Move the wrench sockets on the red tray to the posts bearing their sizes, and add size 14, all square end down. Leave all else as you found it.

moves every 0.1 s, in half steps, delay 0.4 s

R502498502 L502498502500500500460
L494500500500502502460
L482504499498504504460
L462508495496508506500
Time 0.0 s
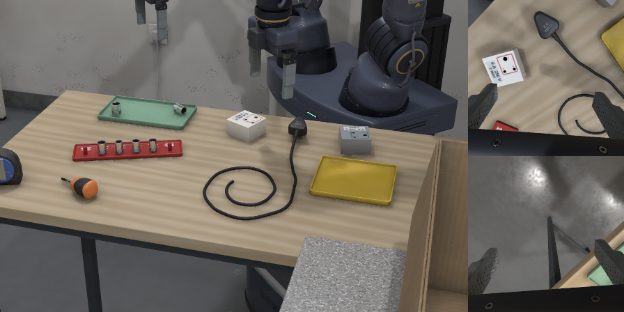C529 R454661694500600500549500413110e500583755 L522656604500600500549500413110e593577628

L438514492495512510460
L418518490495516514460
L409520489493518516460
L405520489493520516472
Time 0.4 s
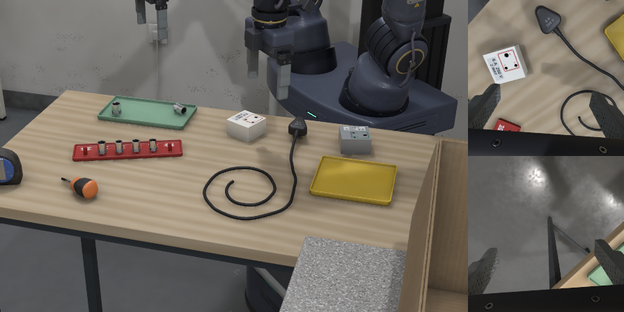C529 R454660694500600500549500413110e500583755 L517657603498600499546500411089e590577627

L401520489493520518500
L401522489495520518500
L401522489495520518500
L403520489495520518500
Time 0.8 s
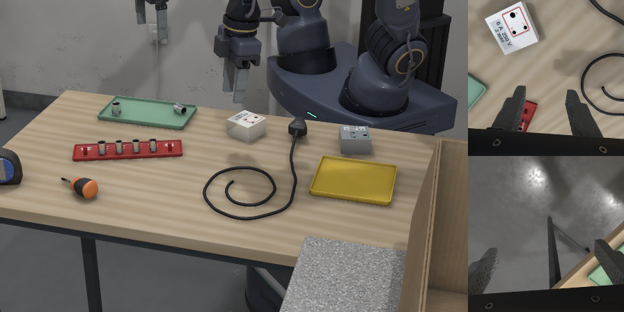C529 R454660694500600500549500413110e500583755 L498662601487599496534500406032e578581623

L405520489497520518500
L422526490497516516500
L446534494497512512500
L470534498
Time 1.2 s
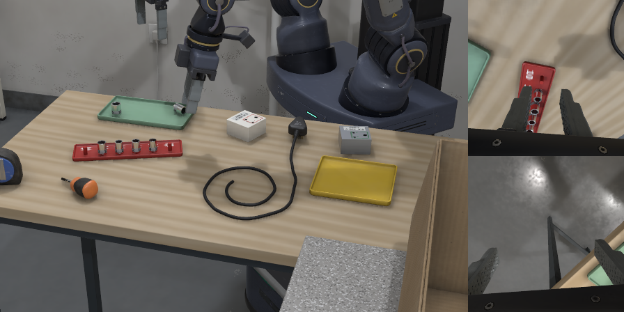C529 R454661694500600500549500413110e500583755 L473667598473596495517500402032e564588619

L490528499500502504500
L500520500
hold
hold
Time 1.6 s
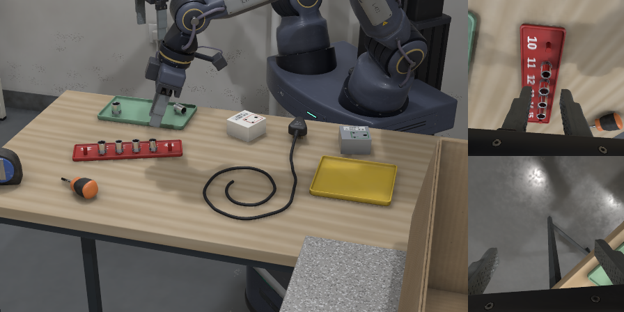C529 R454661694500600500549500413110e501583755 L462674597467594497510500401032e555595615

hold
hold
hold
L504496502
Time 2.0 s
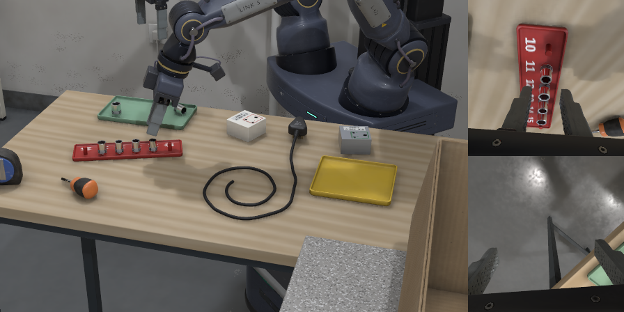C529 R454660694500600500549500413110e501583755 L462677597466594497510500400032e555595615

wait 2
L502500500
L502508500
L502518502
L500526502
L500528502
L502528502
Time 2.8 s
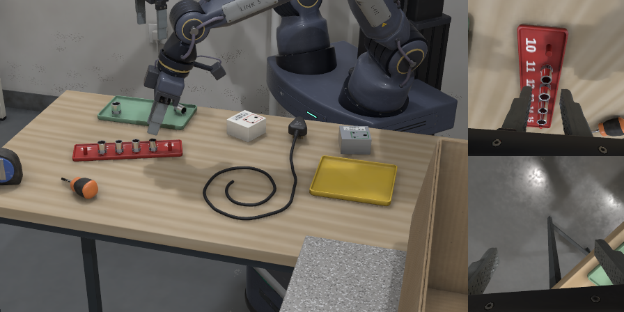C529 R454660694500600500549500413110e500583755 L462677597466594497510500400032e555595615

L502522502
L502510502
L502502500
hold
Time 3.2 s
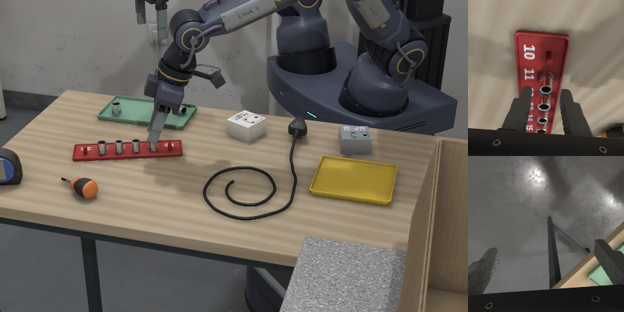C529 R454661694500600500549500413110e500583755 L462683597466594497510500401032e553597614

L502498500500500500468
hold
hold
hold
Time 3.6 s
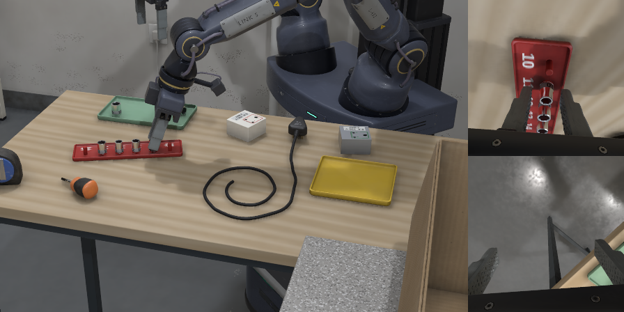C529 R454660694500600500549500413110e500583755 L462685597466594497510500401032e553597614

hold
hold
hold
hold
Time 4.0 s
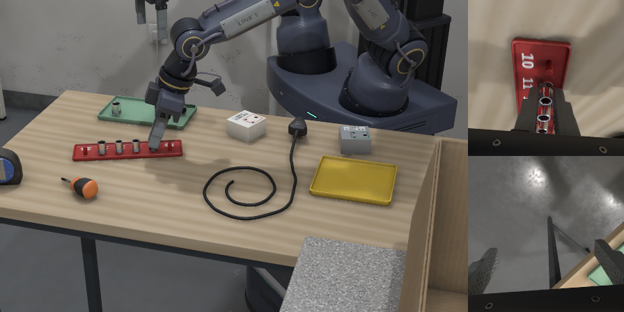C529 R454660694500600500549500413110e500583755 L463685597466594497510500401014e553597614

L500486502
L502472502
L502460502
L502460500
L506470500
L514482501
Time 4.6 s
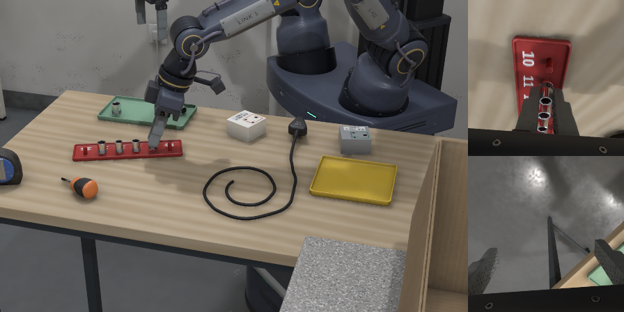C529 R454661694500600500549500413110e500583755 L462682597466594497510500401014e553597614

L534496504
L548506507
L538512505
L520514503
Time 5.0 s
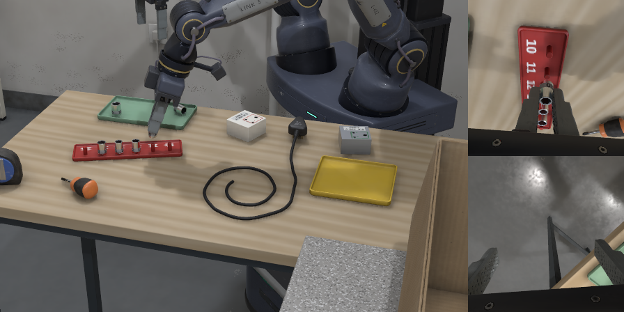C529 R454661694500600500549500413110e500583755 L464676597466594497510500400014e556594615

R500500500
L502502500
hold
hold
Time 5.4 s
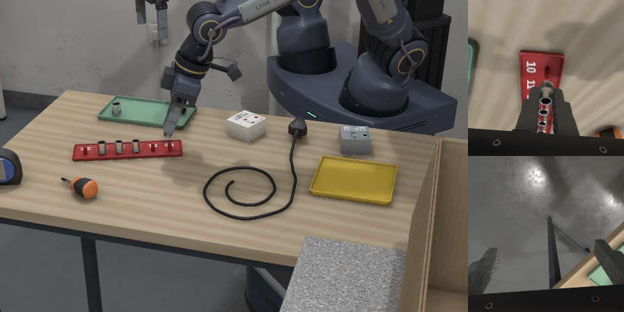C529 R454660694500600500549500413110e500583755 L471678598466594497510500400014e561591615

hold
L502504502
L504508500
L504510500
L502510500
L502510500
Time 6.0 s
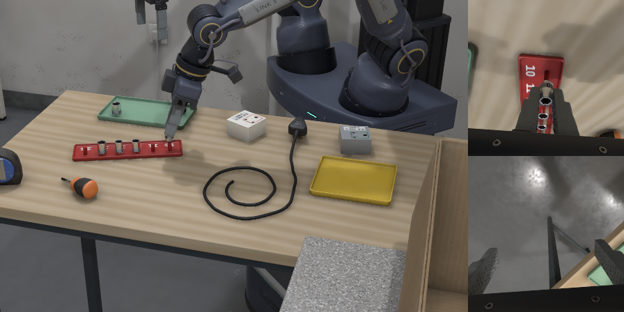C529 R454661694500600500549500413110e500583755 L471679598466594497510500401014e561592615

L502510500
L502508500
L502508502
L502508502
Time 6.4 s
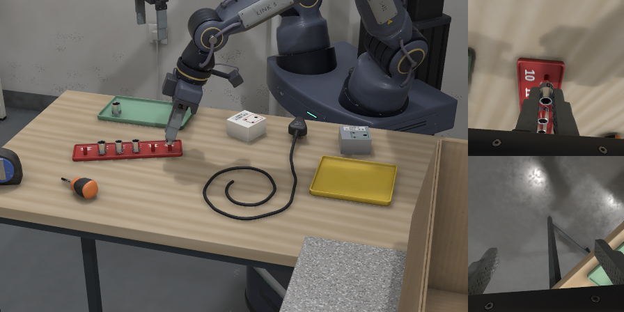C529 R454661694500600500549500413110e500583755 L471681598466594497510500401014e560592615

L502508500
L502506500
hold
L502500500500500500518
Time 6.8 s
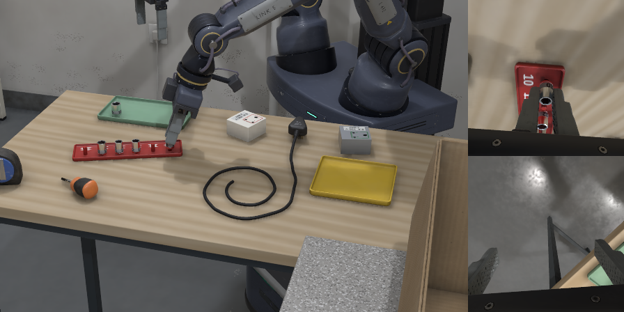C529 R454661694500600500549500413110e500583755 L471684598466594497510500401014e560593614

hold
hold
hold
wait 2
L500498502
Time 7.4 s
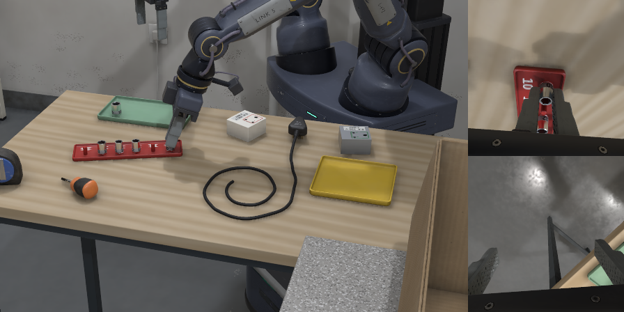C529 R454661694500600500549500413110e500583755 L471685598466594497510500400014e559593614

hold
hold
hold
L502488502
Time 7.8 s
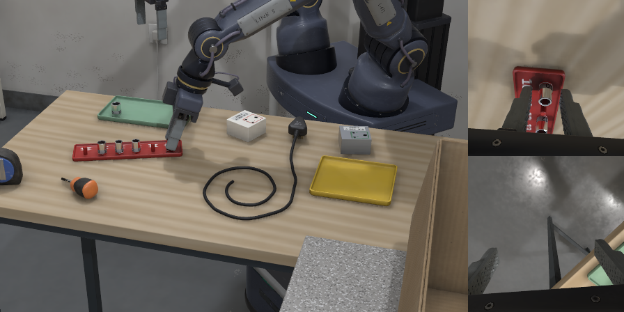C529 R454661694500600500549500413110e500583755 L471685598466594497510500401032e559593614

L502478502
L502472500
L500470500
L490478499
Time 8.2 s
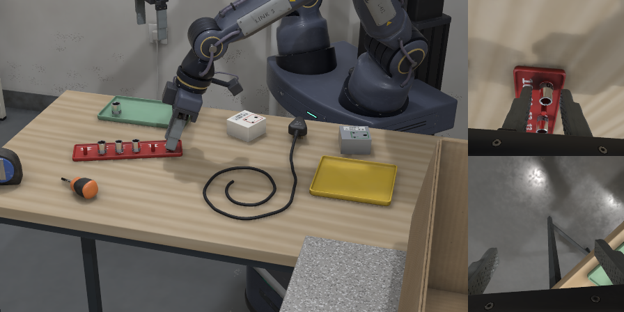C529 R454661694500600500549500413110e500583755 L471684598466594497510500401032e559593614

L474490498
L448496496
L426496493
L416500492
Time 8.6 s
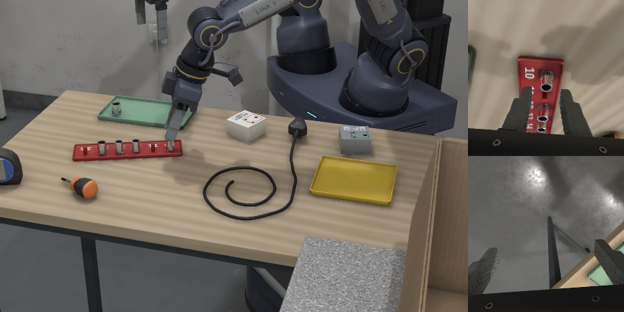C529 R454661694500600500549500413110e500583755 L470679598466594497510500401032e560592615

L418506492
L440506496
L464502497
L486500499
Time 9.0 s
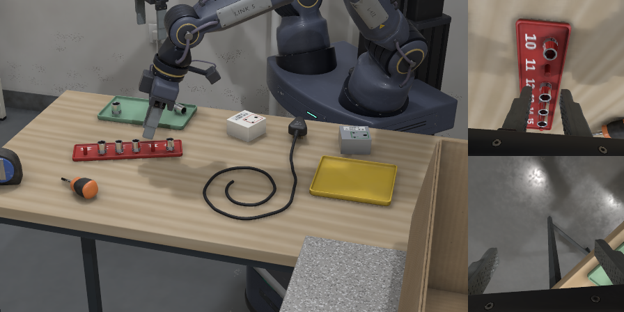C529 R454661694500600500549500413110e500583755 L453679596466594497510501400032e548600615

L498500500
hold
hold
L500508500
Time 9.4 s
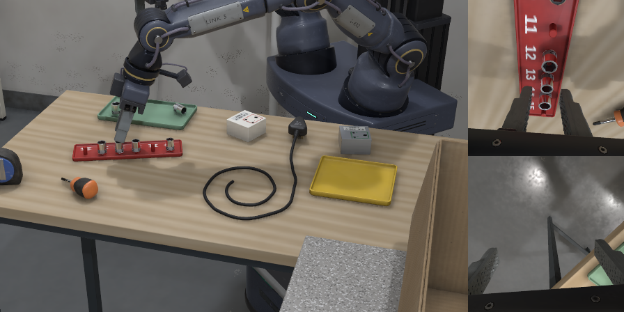C529 R454661694500600500549500413110e500583755 L446680596466594497510500400032e540607616

L500518498
L500522498
L502520500
L502512502
hold
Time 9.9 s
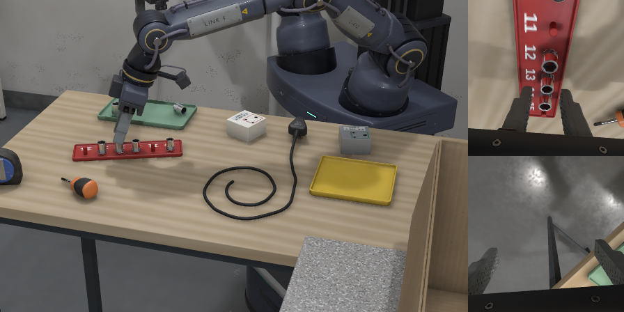C529 R454661694500600500549500413110e500583755 L445682595466594497510500400032e539608616

L502498500
L502498500500500500468
hold
hold
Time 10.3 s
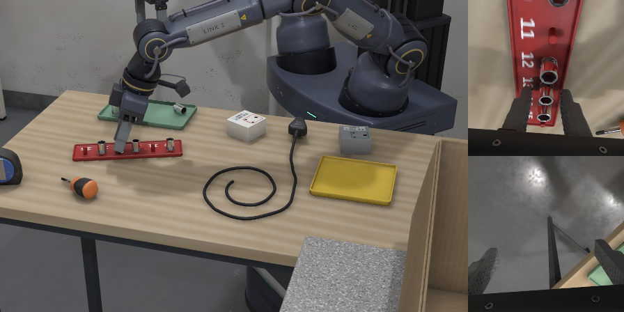C529 R454661694500600500549500413110e500583755 L445685595466594497510500400032e539609615

hold
hold
hold
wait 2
L502484500
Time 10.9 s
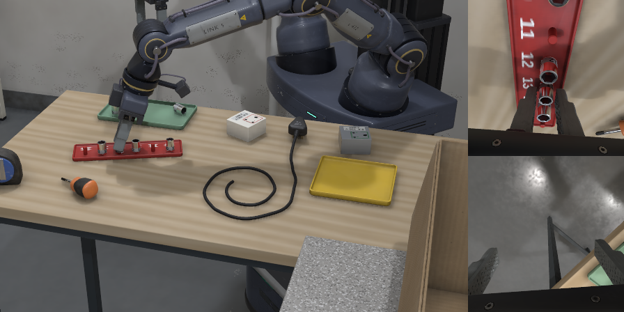C529 R454661694500600500549500413110e500583755 L445685595466594497510500400016e539609615

L502470500
L502460502
L504460502
L508470503
L516482503
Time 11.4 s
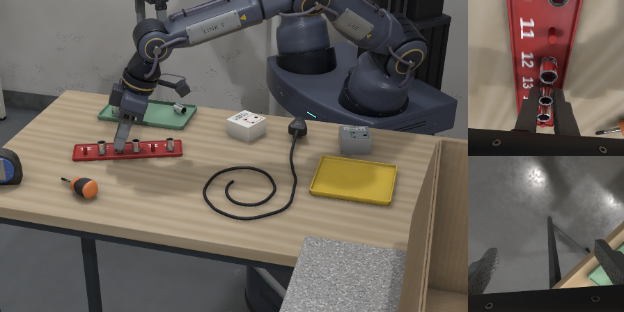C529 R454661694500600500549500413110e500583755 L445683595466594497510500401015e539608616

L538494505
L556500506
L566502509
L562506508
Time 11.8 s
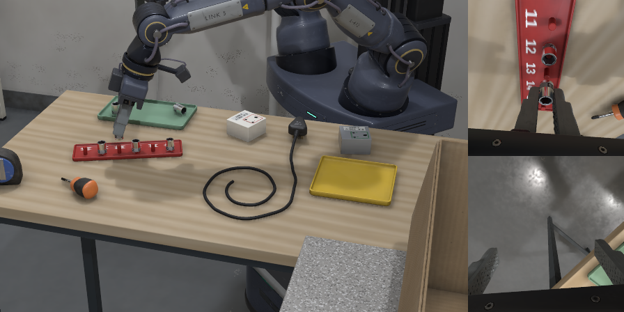C529 R454661694500600500549500413110e500583755 L446676595466594497510500400015e542605616

L544512505
L524514504
hold
L504502500
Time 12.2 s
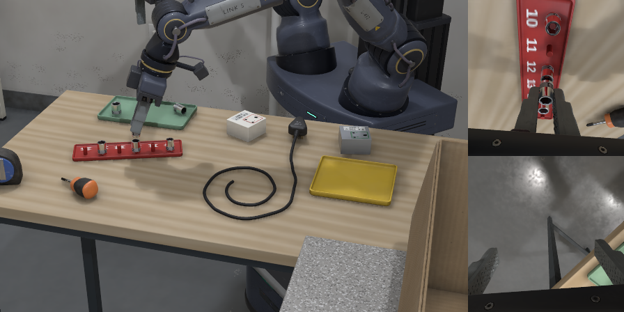C529 R454661694500600500549500413110e500583755 L458677597466594497510500401015e552597616

hold
hold
hold
L502504500
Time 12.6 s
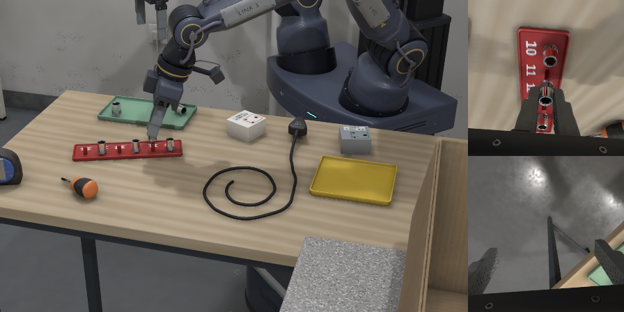C529 R454661694500600500549500413110e500583755 L462679597466594497510500400015e554596615

L502508500
L502510500
L502510500
L502510500e499508492
L502510500
L502508500
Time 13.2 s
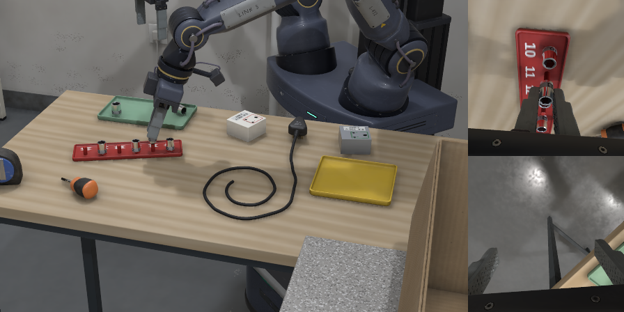C529 R454661694500600500549500413110e500583755 L462680597466594497510500400015e553596615

L502508502
L502508502
L502508500
L502506500
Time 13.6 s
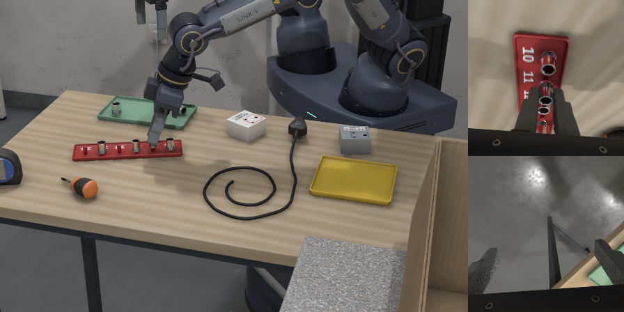C529 R454661694500600500549500413110e500583755 L462683597466594497510500400015e553597614

hold
L502500500500500500517
hold
hold
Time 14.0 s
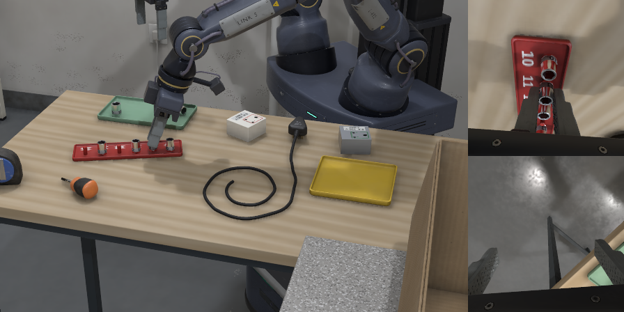C529 R454661694500600500549500413110e500583755 L462685597466594497510500400015e552598613

hold
hold
hold
hold
hold
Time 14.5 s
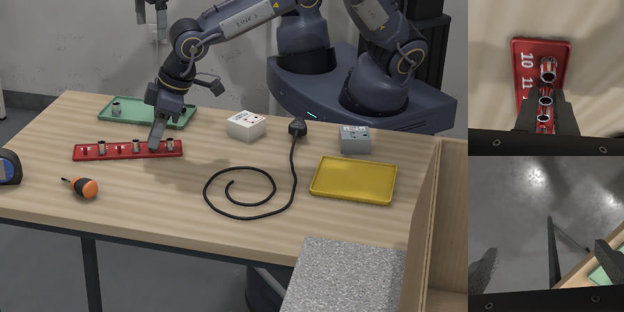C529 R454661694500600500549500413110e500583755 L462685597466594497510500400030e552598613

L502488502
L502476502
L502470502
L498468500
L488478499
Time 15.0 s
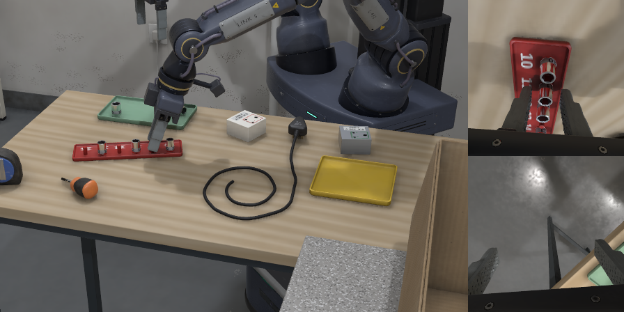C529 R454661694500600500549500413110e500583755 L462685597466594497510500400032e553598613

L474490498
L450496496
L426496493
L416502492
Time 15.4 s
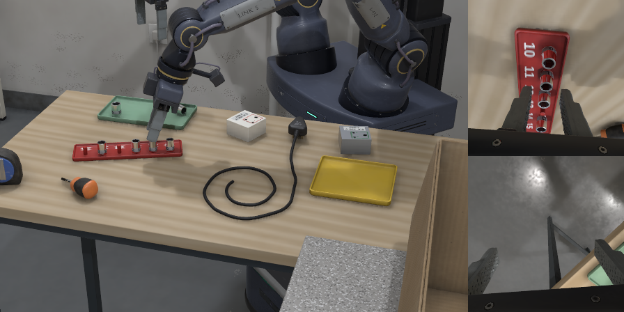C529 R454661694500600500549500413110e500583755 L461679597466594497510500400032e553597614

L420506494
L442504496
L462502497
L484500497
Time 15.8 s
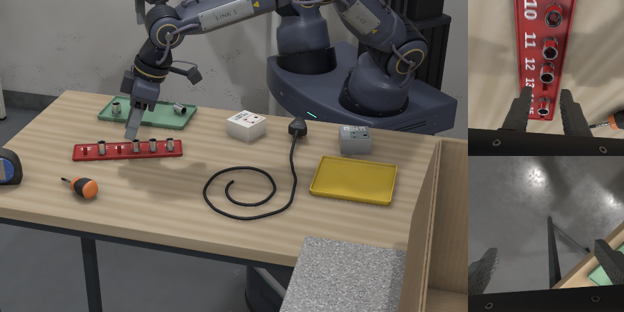C529 R454661694500600500549500413110e500583755 L444679595467594497510501400032e541607616

hold
hold
L502506500
L502512500
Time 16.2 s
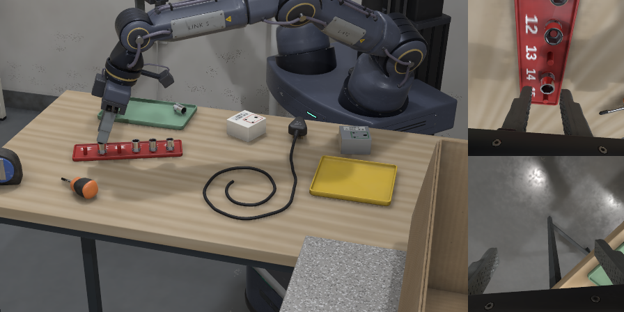C529 R454661694500600500549500413110e500583755 L437680595466594497510500400032e532616618

L502518498
L502518498
L502518500
L502514500
hold
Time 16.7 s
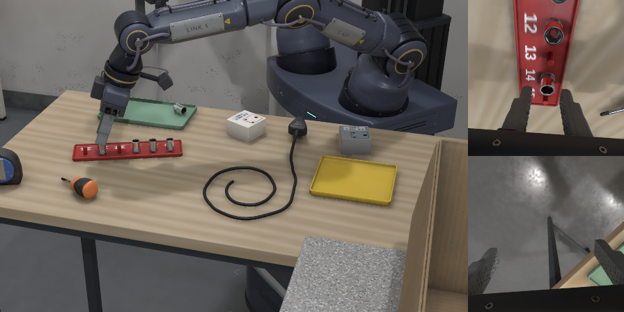C529 R454661694500600500549500413110e500583755 L437682595466594497510500400032e532616617

hold
L502498502500500500468
hold
hold
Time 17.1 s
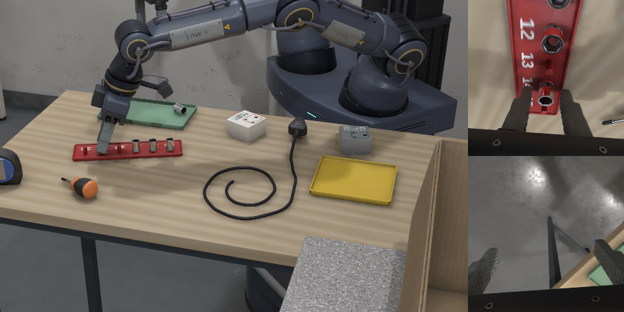C529 R454661694500600500549500413110e500583755 L437686594466594497510500400032e532617617

L502498500
hold
hold
hold
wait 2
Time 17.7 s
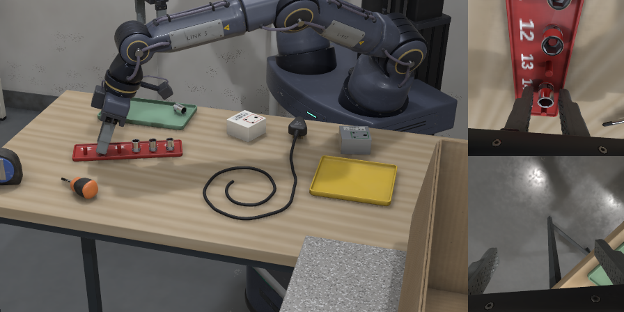C529 R454661694500600500549500413110e500583755 L437686594466594497510500400018e531618617

hold
L502486500
L502472500
L502460502
L504458502
L508468501
L514484501
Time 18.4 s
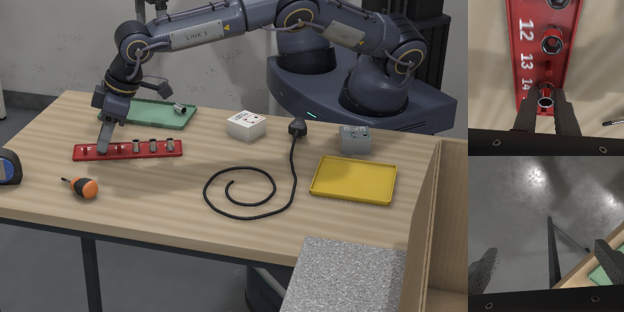C529 R454661694500600500549500413110e500583755 L437684594466594497510500400017e532617617

L530496504
L546504507
L538510505
L522514504
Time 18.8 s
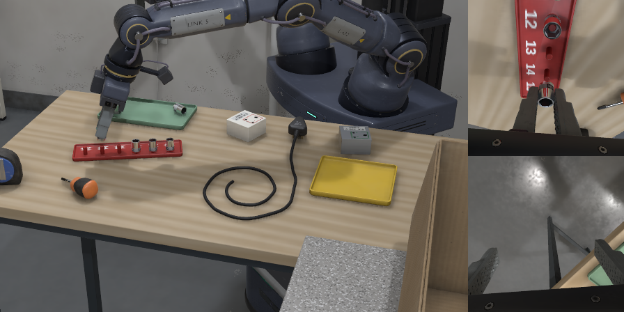C529 R454661694500600500549500413110e500583755 L438677594466594497510500400017e533614618

L508510503
hold
hold
hold
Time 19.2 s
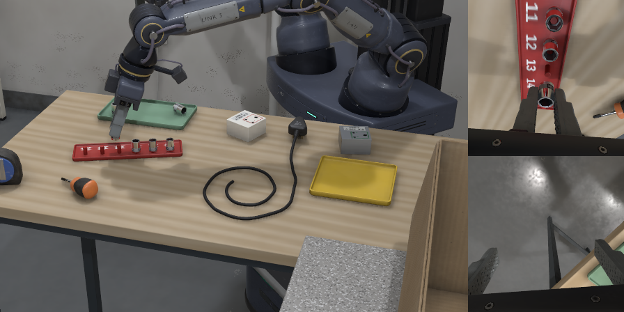C529 R454661694500600500549500413110e500583755 L445679595466594497510500401017e539607616

L502502500
L502508500
L502510498
L502510500
L502510500
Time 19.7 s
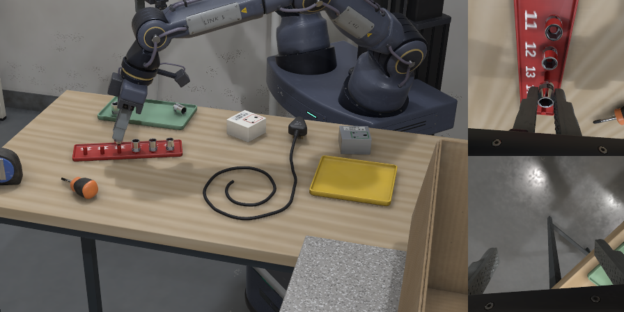C529 R454661694500600500549500413110e500583755 L445680595466594497510500400017e540608616

L502510500
L502510500
L502510500
L502508500
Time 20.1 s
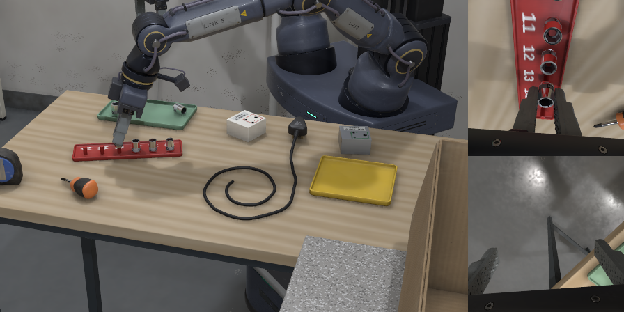C529 R454661694500600500549500413110e500583755 L445682595466594497510500400017e539608616

L502506500
L502504500
L502502500500500500516
hold
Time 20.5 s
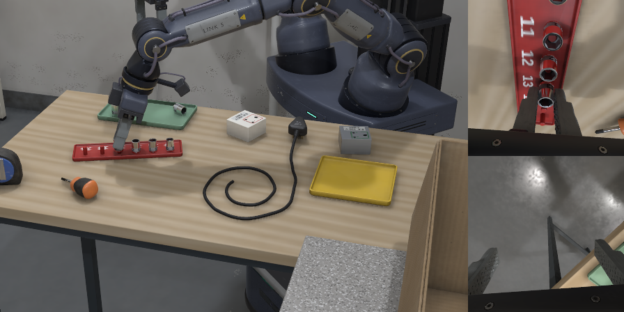C529 R454661694500600500549500413110e500583755 L445685595466594497510500400017e539609615

hold
hold
hold
L502498502
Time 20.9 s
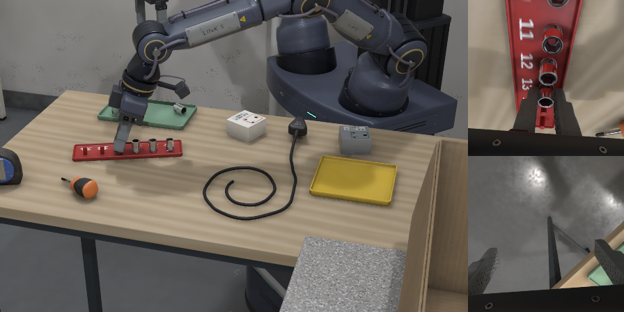C529 R454661694500600500549500413110e500583755 L445686595466594497510500400017e539610615

hold
hold
L502496500
L502488500
L502476500
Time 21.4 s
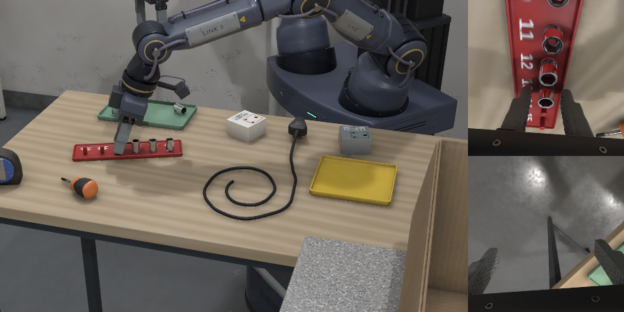C529 R454661694500600500549500413110e500583755 L445686595466594497510500400033e539610615

L502468502
L502466502
L504470504500502502500
L509474513500506504497
L524476536499518508500
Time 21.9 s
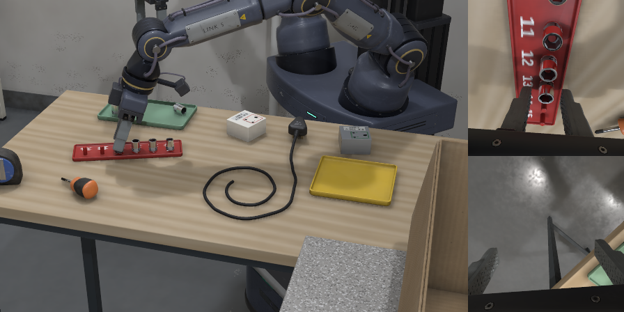C529 R454661694500600500549500413110e500583755 L445683595466594497510500401033e539608616

L538476563499530512500
L548478582501540514500
L554484590503544516500
L555488594505546518500
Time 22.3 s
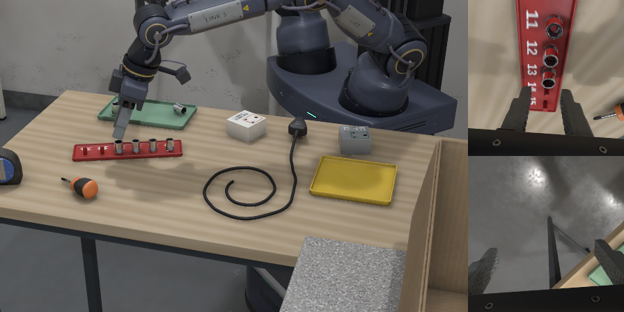C529 R454661694500600500549500413110e500583755 L446677597464593498506500400033e544603616

L557492594505546518500
L559498596507546517500e556496468
L558506592509546515500e545508465
L548512580509540513500e530516468
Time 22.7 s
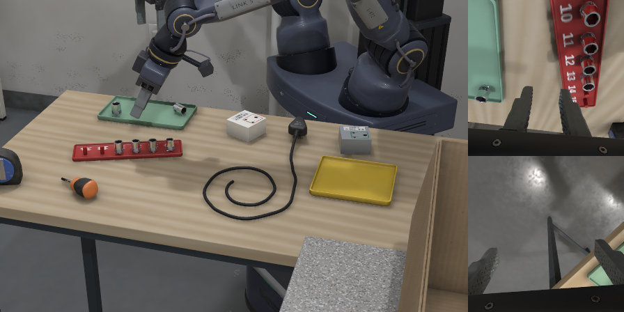C529 R454661694500600500549500413110e500583755 L457673615455589511476500403030e559594613

L539518565507532511500e516520471
L525524540506520504500
L509526515
L502518502
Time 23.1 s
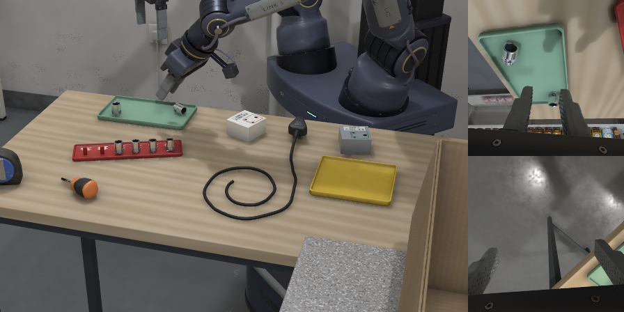C529 R454661694500600500549500413110e500583755 L469673635451582531445499416030e570594607

L502504500
hold
hold
L500506502500504502500
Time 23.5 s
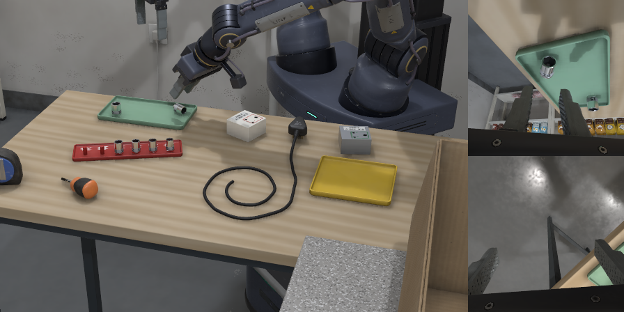C529 R454661694500600500549500413110e500583755 L473678642453579539436500424030e569597604

L500516504500508502500
L500524502500506500500
L500526502
L502526502
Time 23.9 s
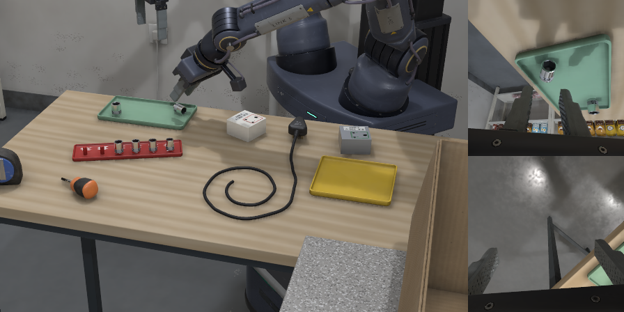C529 R454661694500600500549500413110e500583755 L473679642453579540435500424030e569597604

L502522500
L502512500
hold
hold
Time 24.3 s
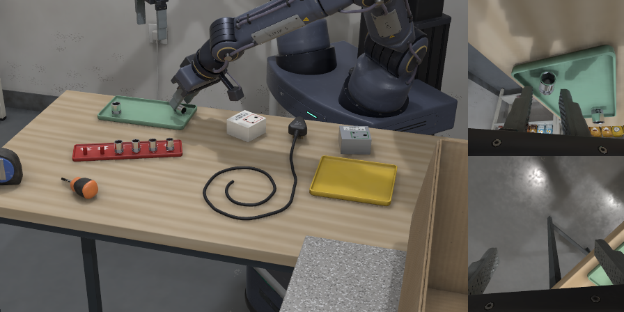C529 R454661694500600500549500413110e500583755 L473685642454579541433500426030e566600602

L502498502500500500470
hold
hold
hold
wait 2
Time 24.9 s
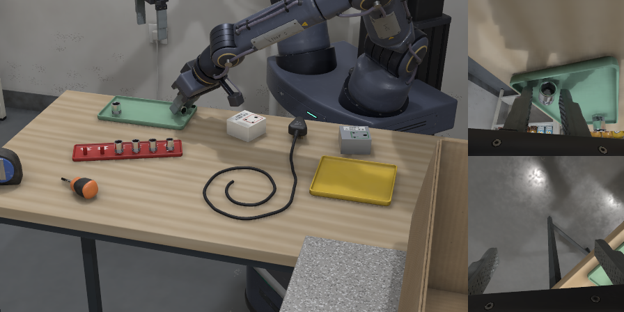C529 R454661694500600500549500413110e500583755 L473687642454579541433500426030e566601601

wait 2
L502486500
L500472498500502500500
L495462490492506493500
L487462479485512485500
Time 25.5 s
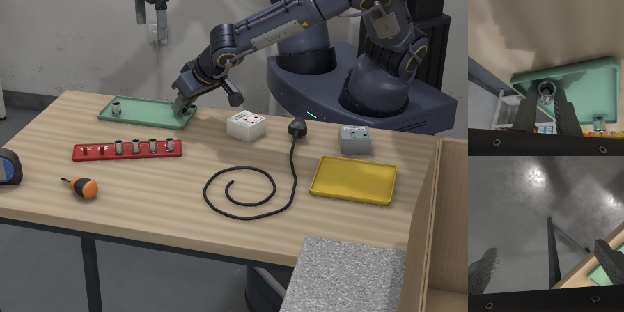C529 R454661694500600500549500413110e500583755 L473687642455579541433500426019e566601601

L478470468476520476500
L473480458466526470500
L467484452460528469500
L468484450458528471500
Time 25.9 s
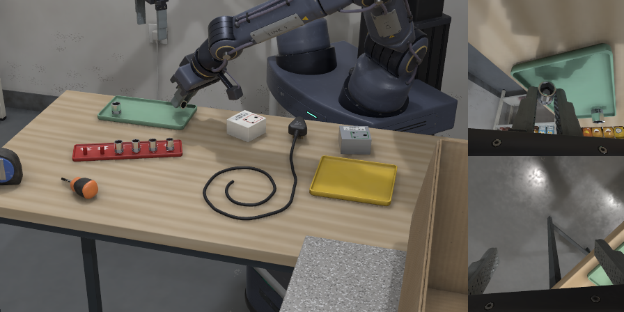C529 R454661694500600500549500413110e500583755 L472681641459582540430499428019e565598604

L468486448456528473500
L464488445454528475500
L462492445454528477500
L462492445451530478500
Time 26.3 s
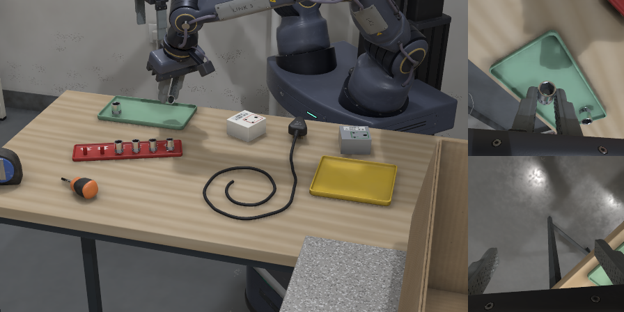C529 R454661694500600500549500413110e500583755 L466676631484596523418500443019e549601613

L462494443449530482500
L460496443449530484500
L460500445449530488500
L456502443446530492500
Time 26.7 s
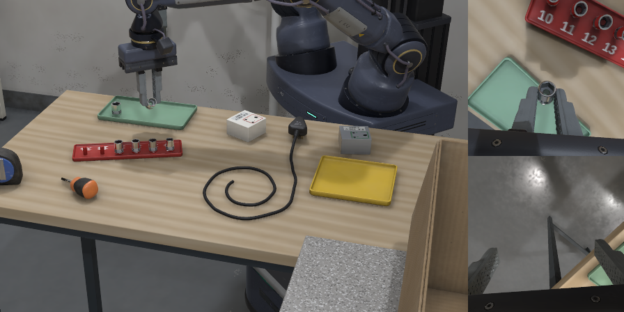C529 R454661694500600500549500413110e500583755 L457674619504599491407500462019e532609626

L454502443448530494500
L456504447450530496500
L459512453454526499500
L467520464464522501500
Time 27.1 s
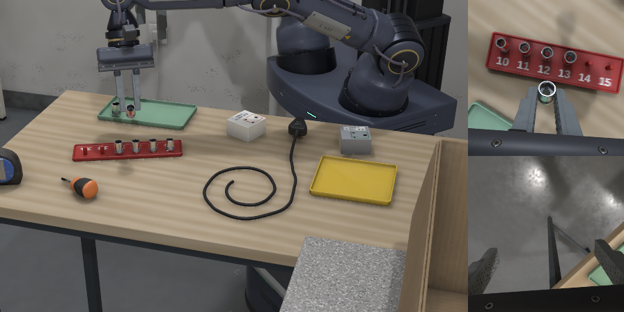C529 R454661694500600500549500413110e500583755 L448673607508588453401500484019e521618638

L481528479480514501500
L497530492492506501500
L502518498
hold
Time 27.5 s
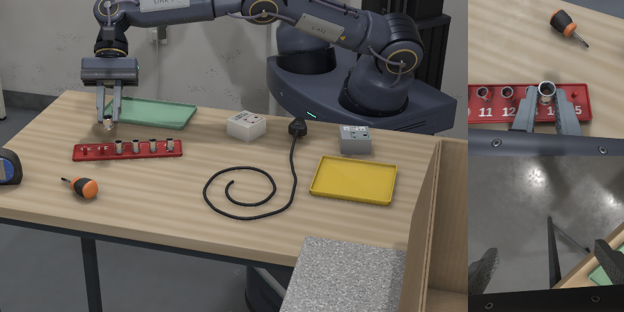C529 R454661694500600500549500413110e500583755 L439675597498566425400500503019e517624643

hold
hold
L504502500
L504506498
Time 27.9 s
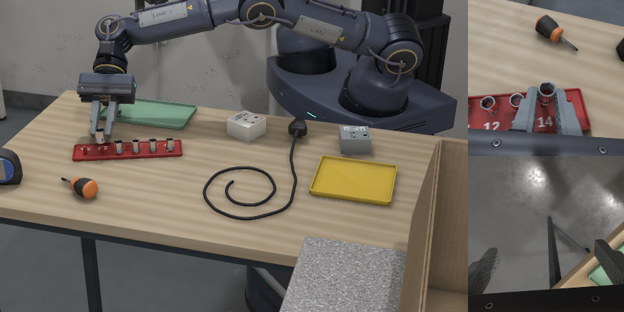C529 R454661694500600500549500413110e500583755 L437680595494561421400500507019e517625643

L504508498
L504510498
L504510500
L504510500
L502510500
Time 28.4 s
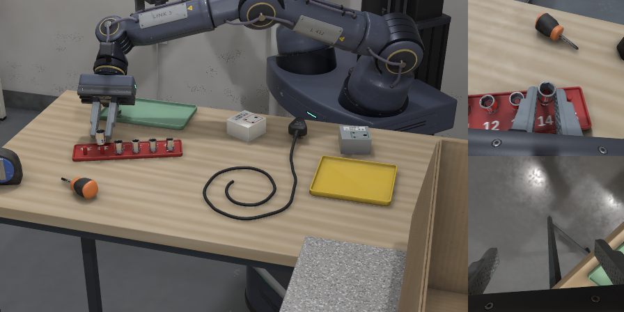C529 R454661694500600500549500413110e500583755 L437681595494562421400500507019e517625643

L502510500
L502508500
L502506498
L502506498
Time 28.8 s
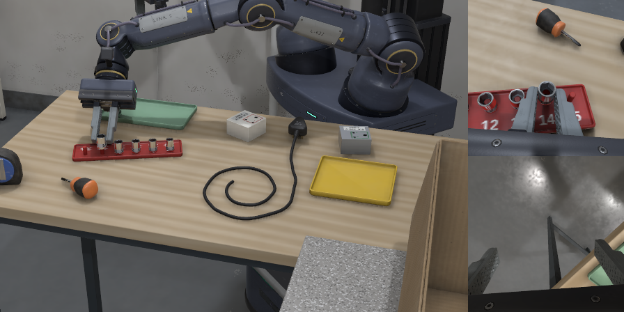C529 R454661694500600500549500413110e500583755 L437683595494561421400500507019e516626642

L504504500
L504502500500500500510
L502498500500500500505
hold
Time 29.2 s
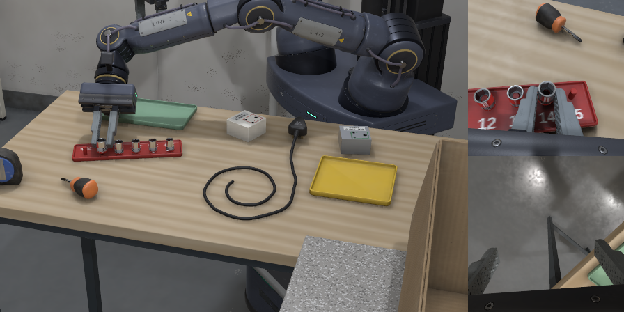C529 R454661694500600500549500413110e500583755 L437685595494562421400500507019e516627642

hold
hold
hold
hold
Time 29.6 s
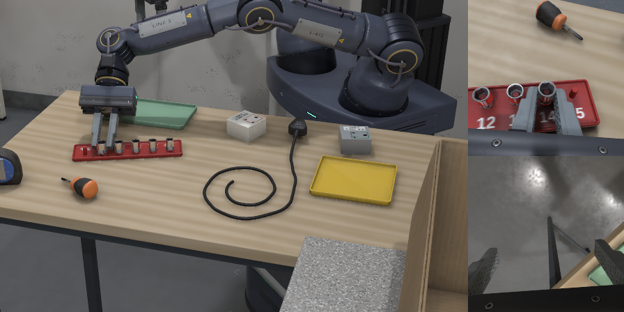C529 R454661694500600500549500413110e500583755 L437686595494562421400500507019e516628643

hold
L504486500
L504474500
L502466500
L504466500
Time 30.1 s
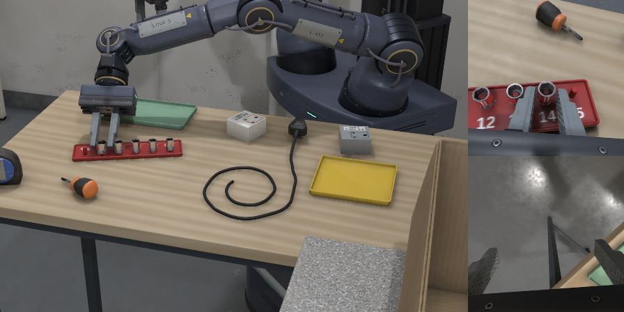C529 R454661694500600500549500413110e500583755 L437686595494562421400500507024e516628643

L510468503
L522468506
L537456513e529446490
L551436518e541428489
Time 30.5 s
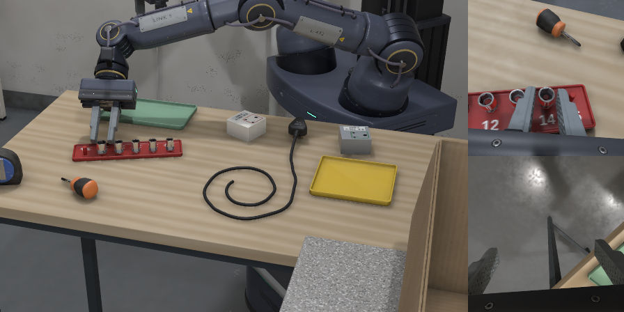C529 R454661694500600500549500413110e500583755 L437681595494562421400500507024e517625643

L559428520
L557434520
L543448515
L528468508
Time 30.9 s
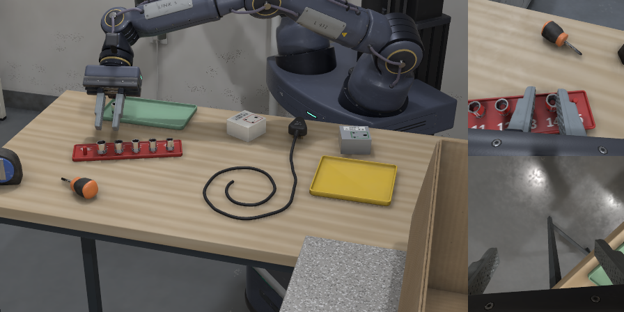C529 R454661694500600500549500413110e500583755 L443672597494561421400500507024e524612641

L512486505
hold
hold
hold
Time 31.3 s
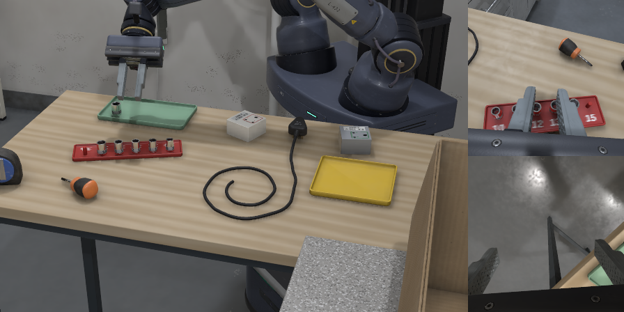C529 R454661694500600500549500413110e500583755 L453660600494561421400500508024e532601641

hold
hold
hold
hold
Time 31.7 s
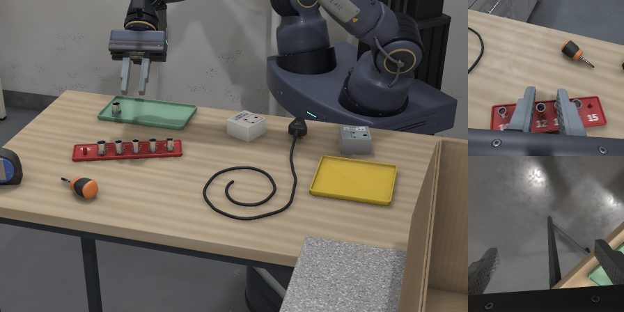C529 R454661694500600500549500413110e500583755 L454659601494562421400500507024e532600641

hold
hold
hold
hold
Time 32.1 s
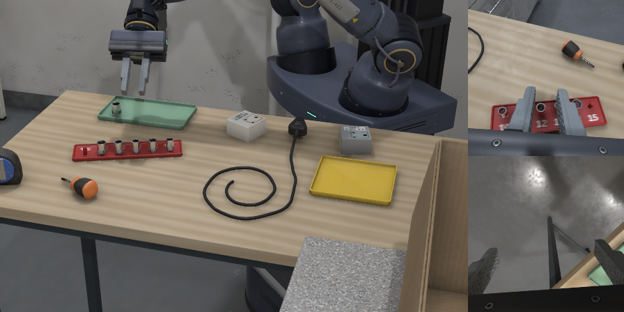C529 R454661694500600500549500413110e500583755 L454659601494562421400500507024e532600641

hold
hold
hold
hold
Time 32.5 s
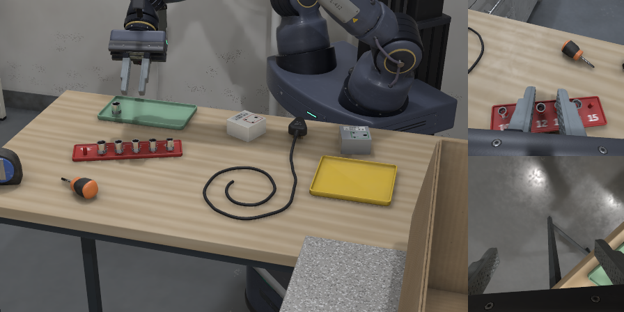C529 R454661694500600500549500413110e500583755 L454659601494562421400500507024e532600641

done
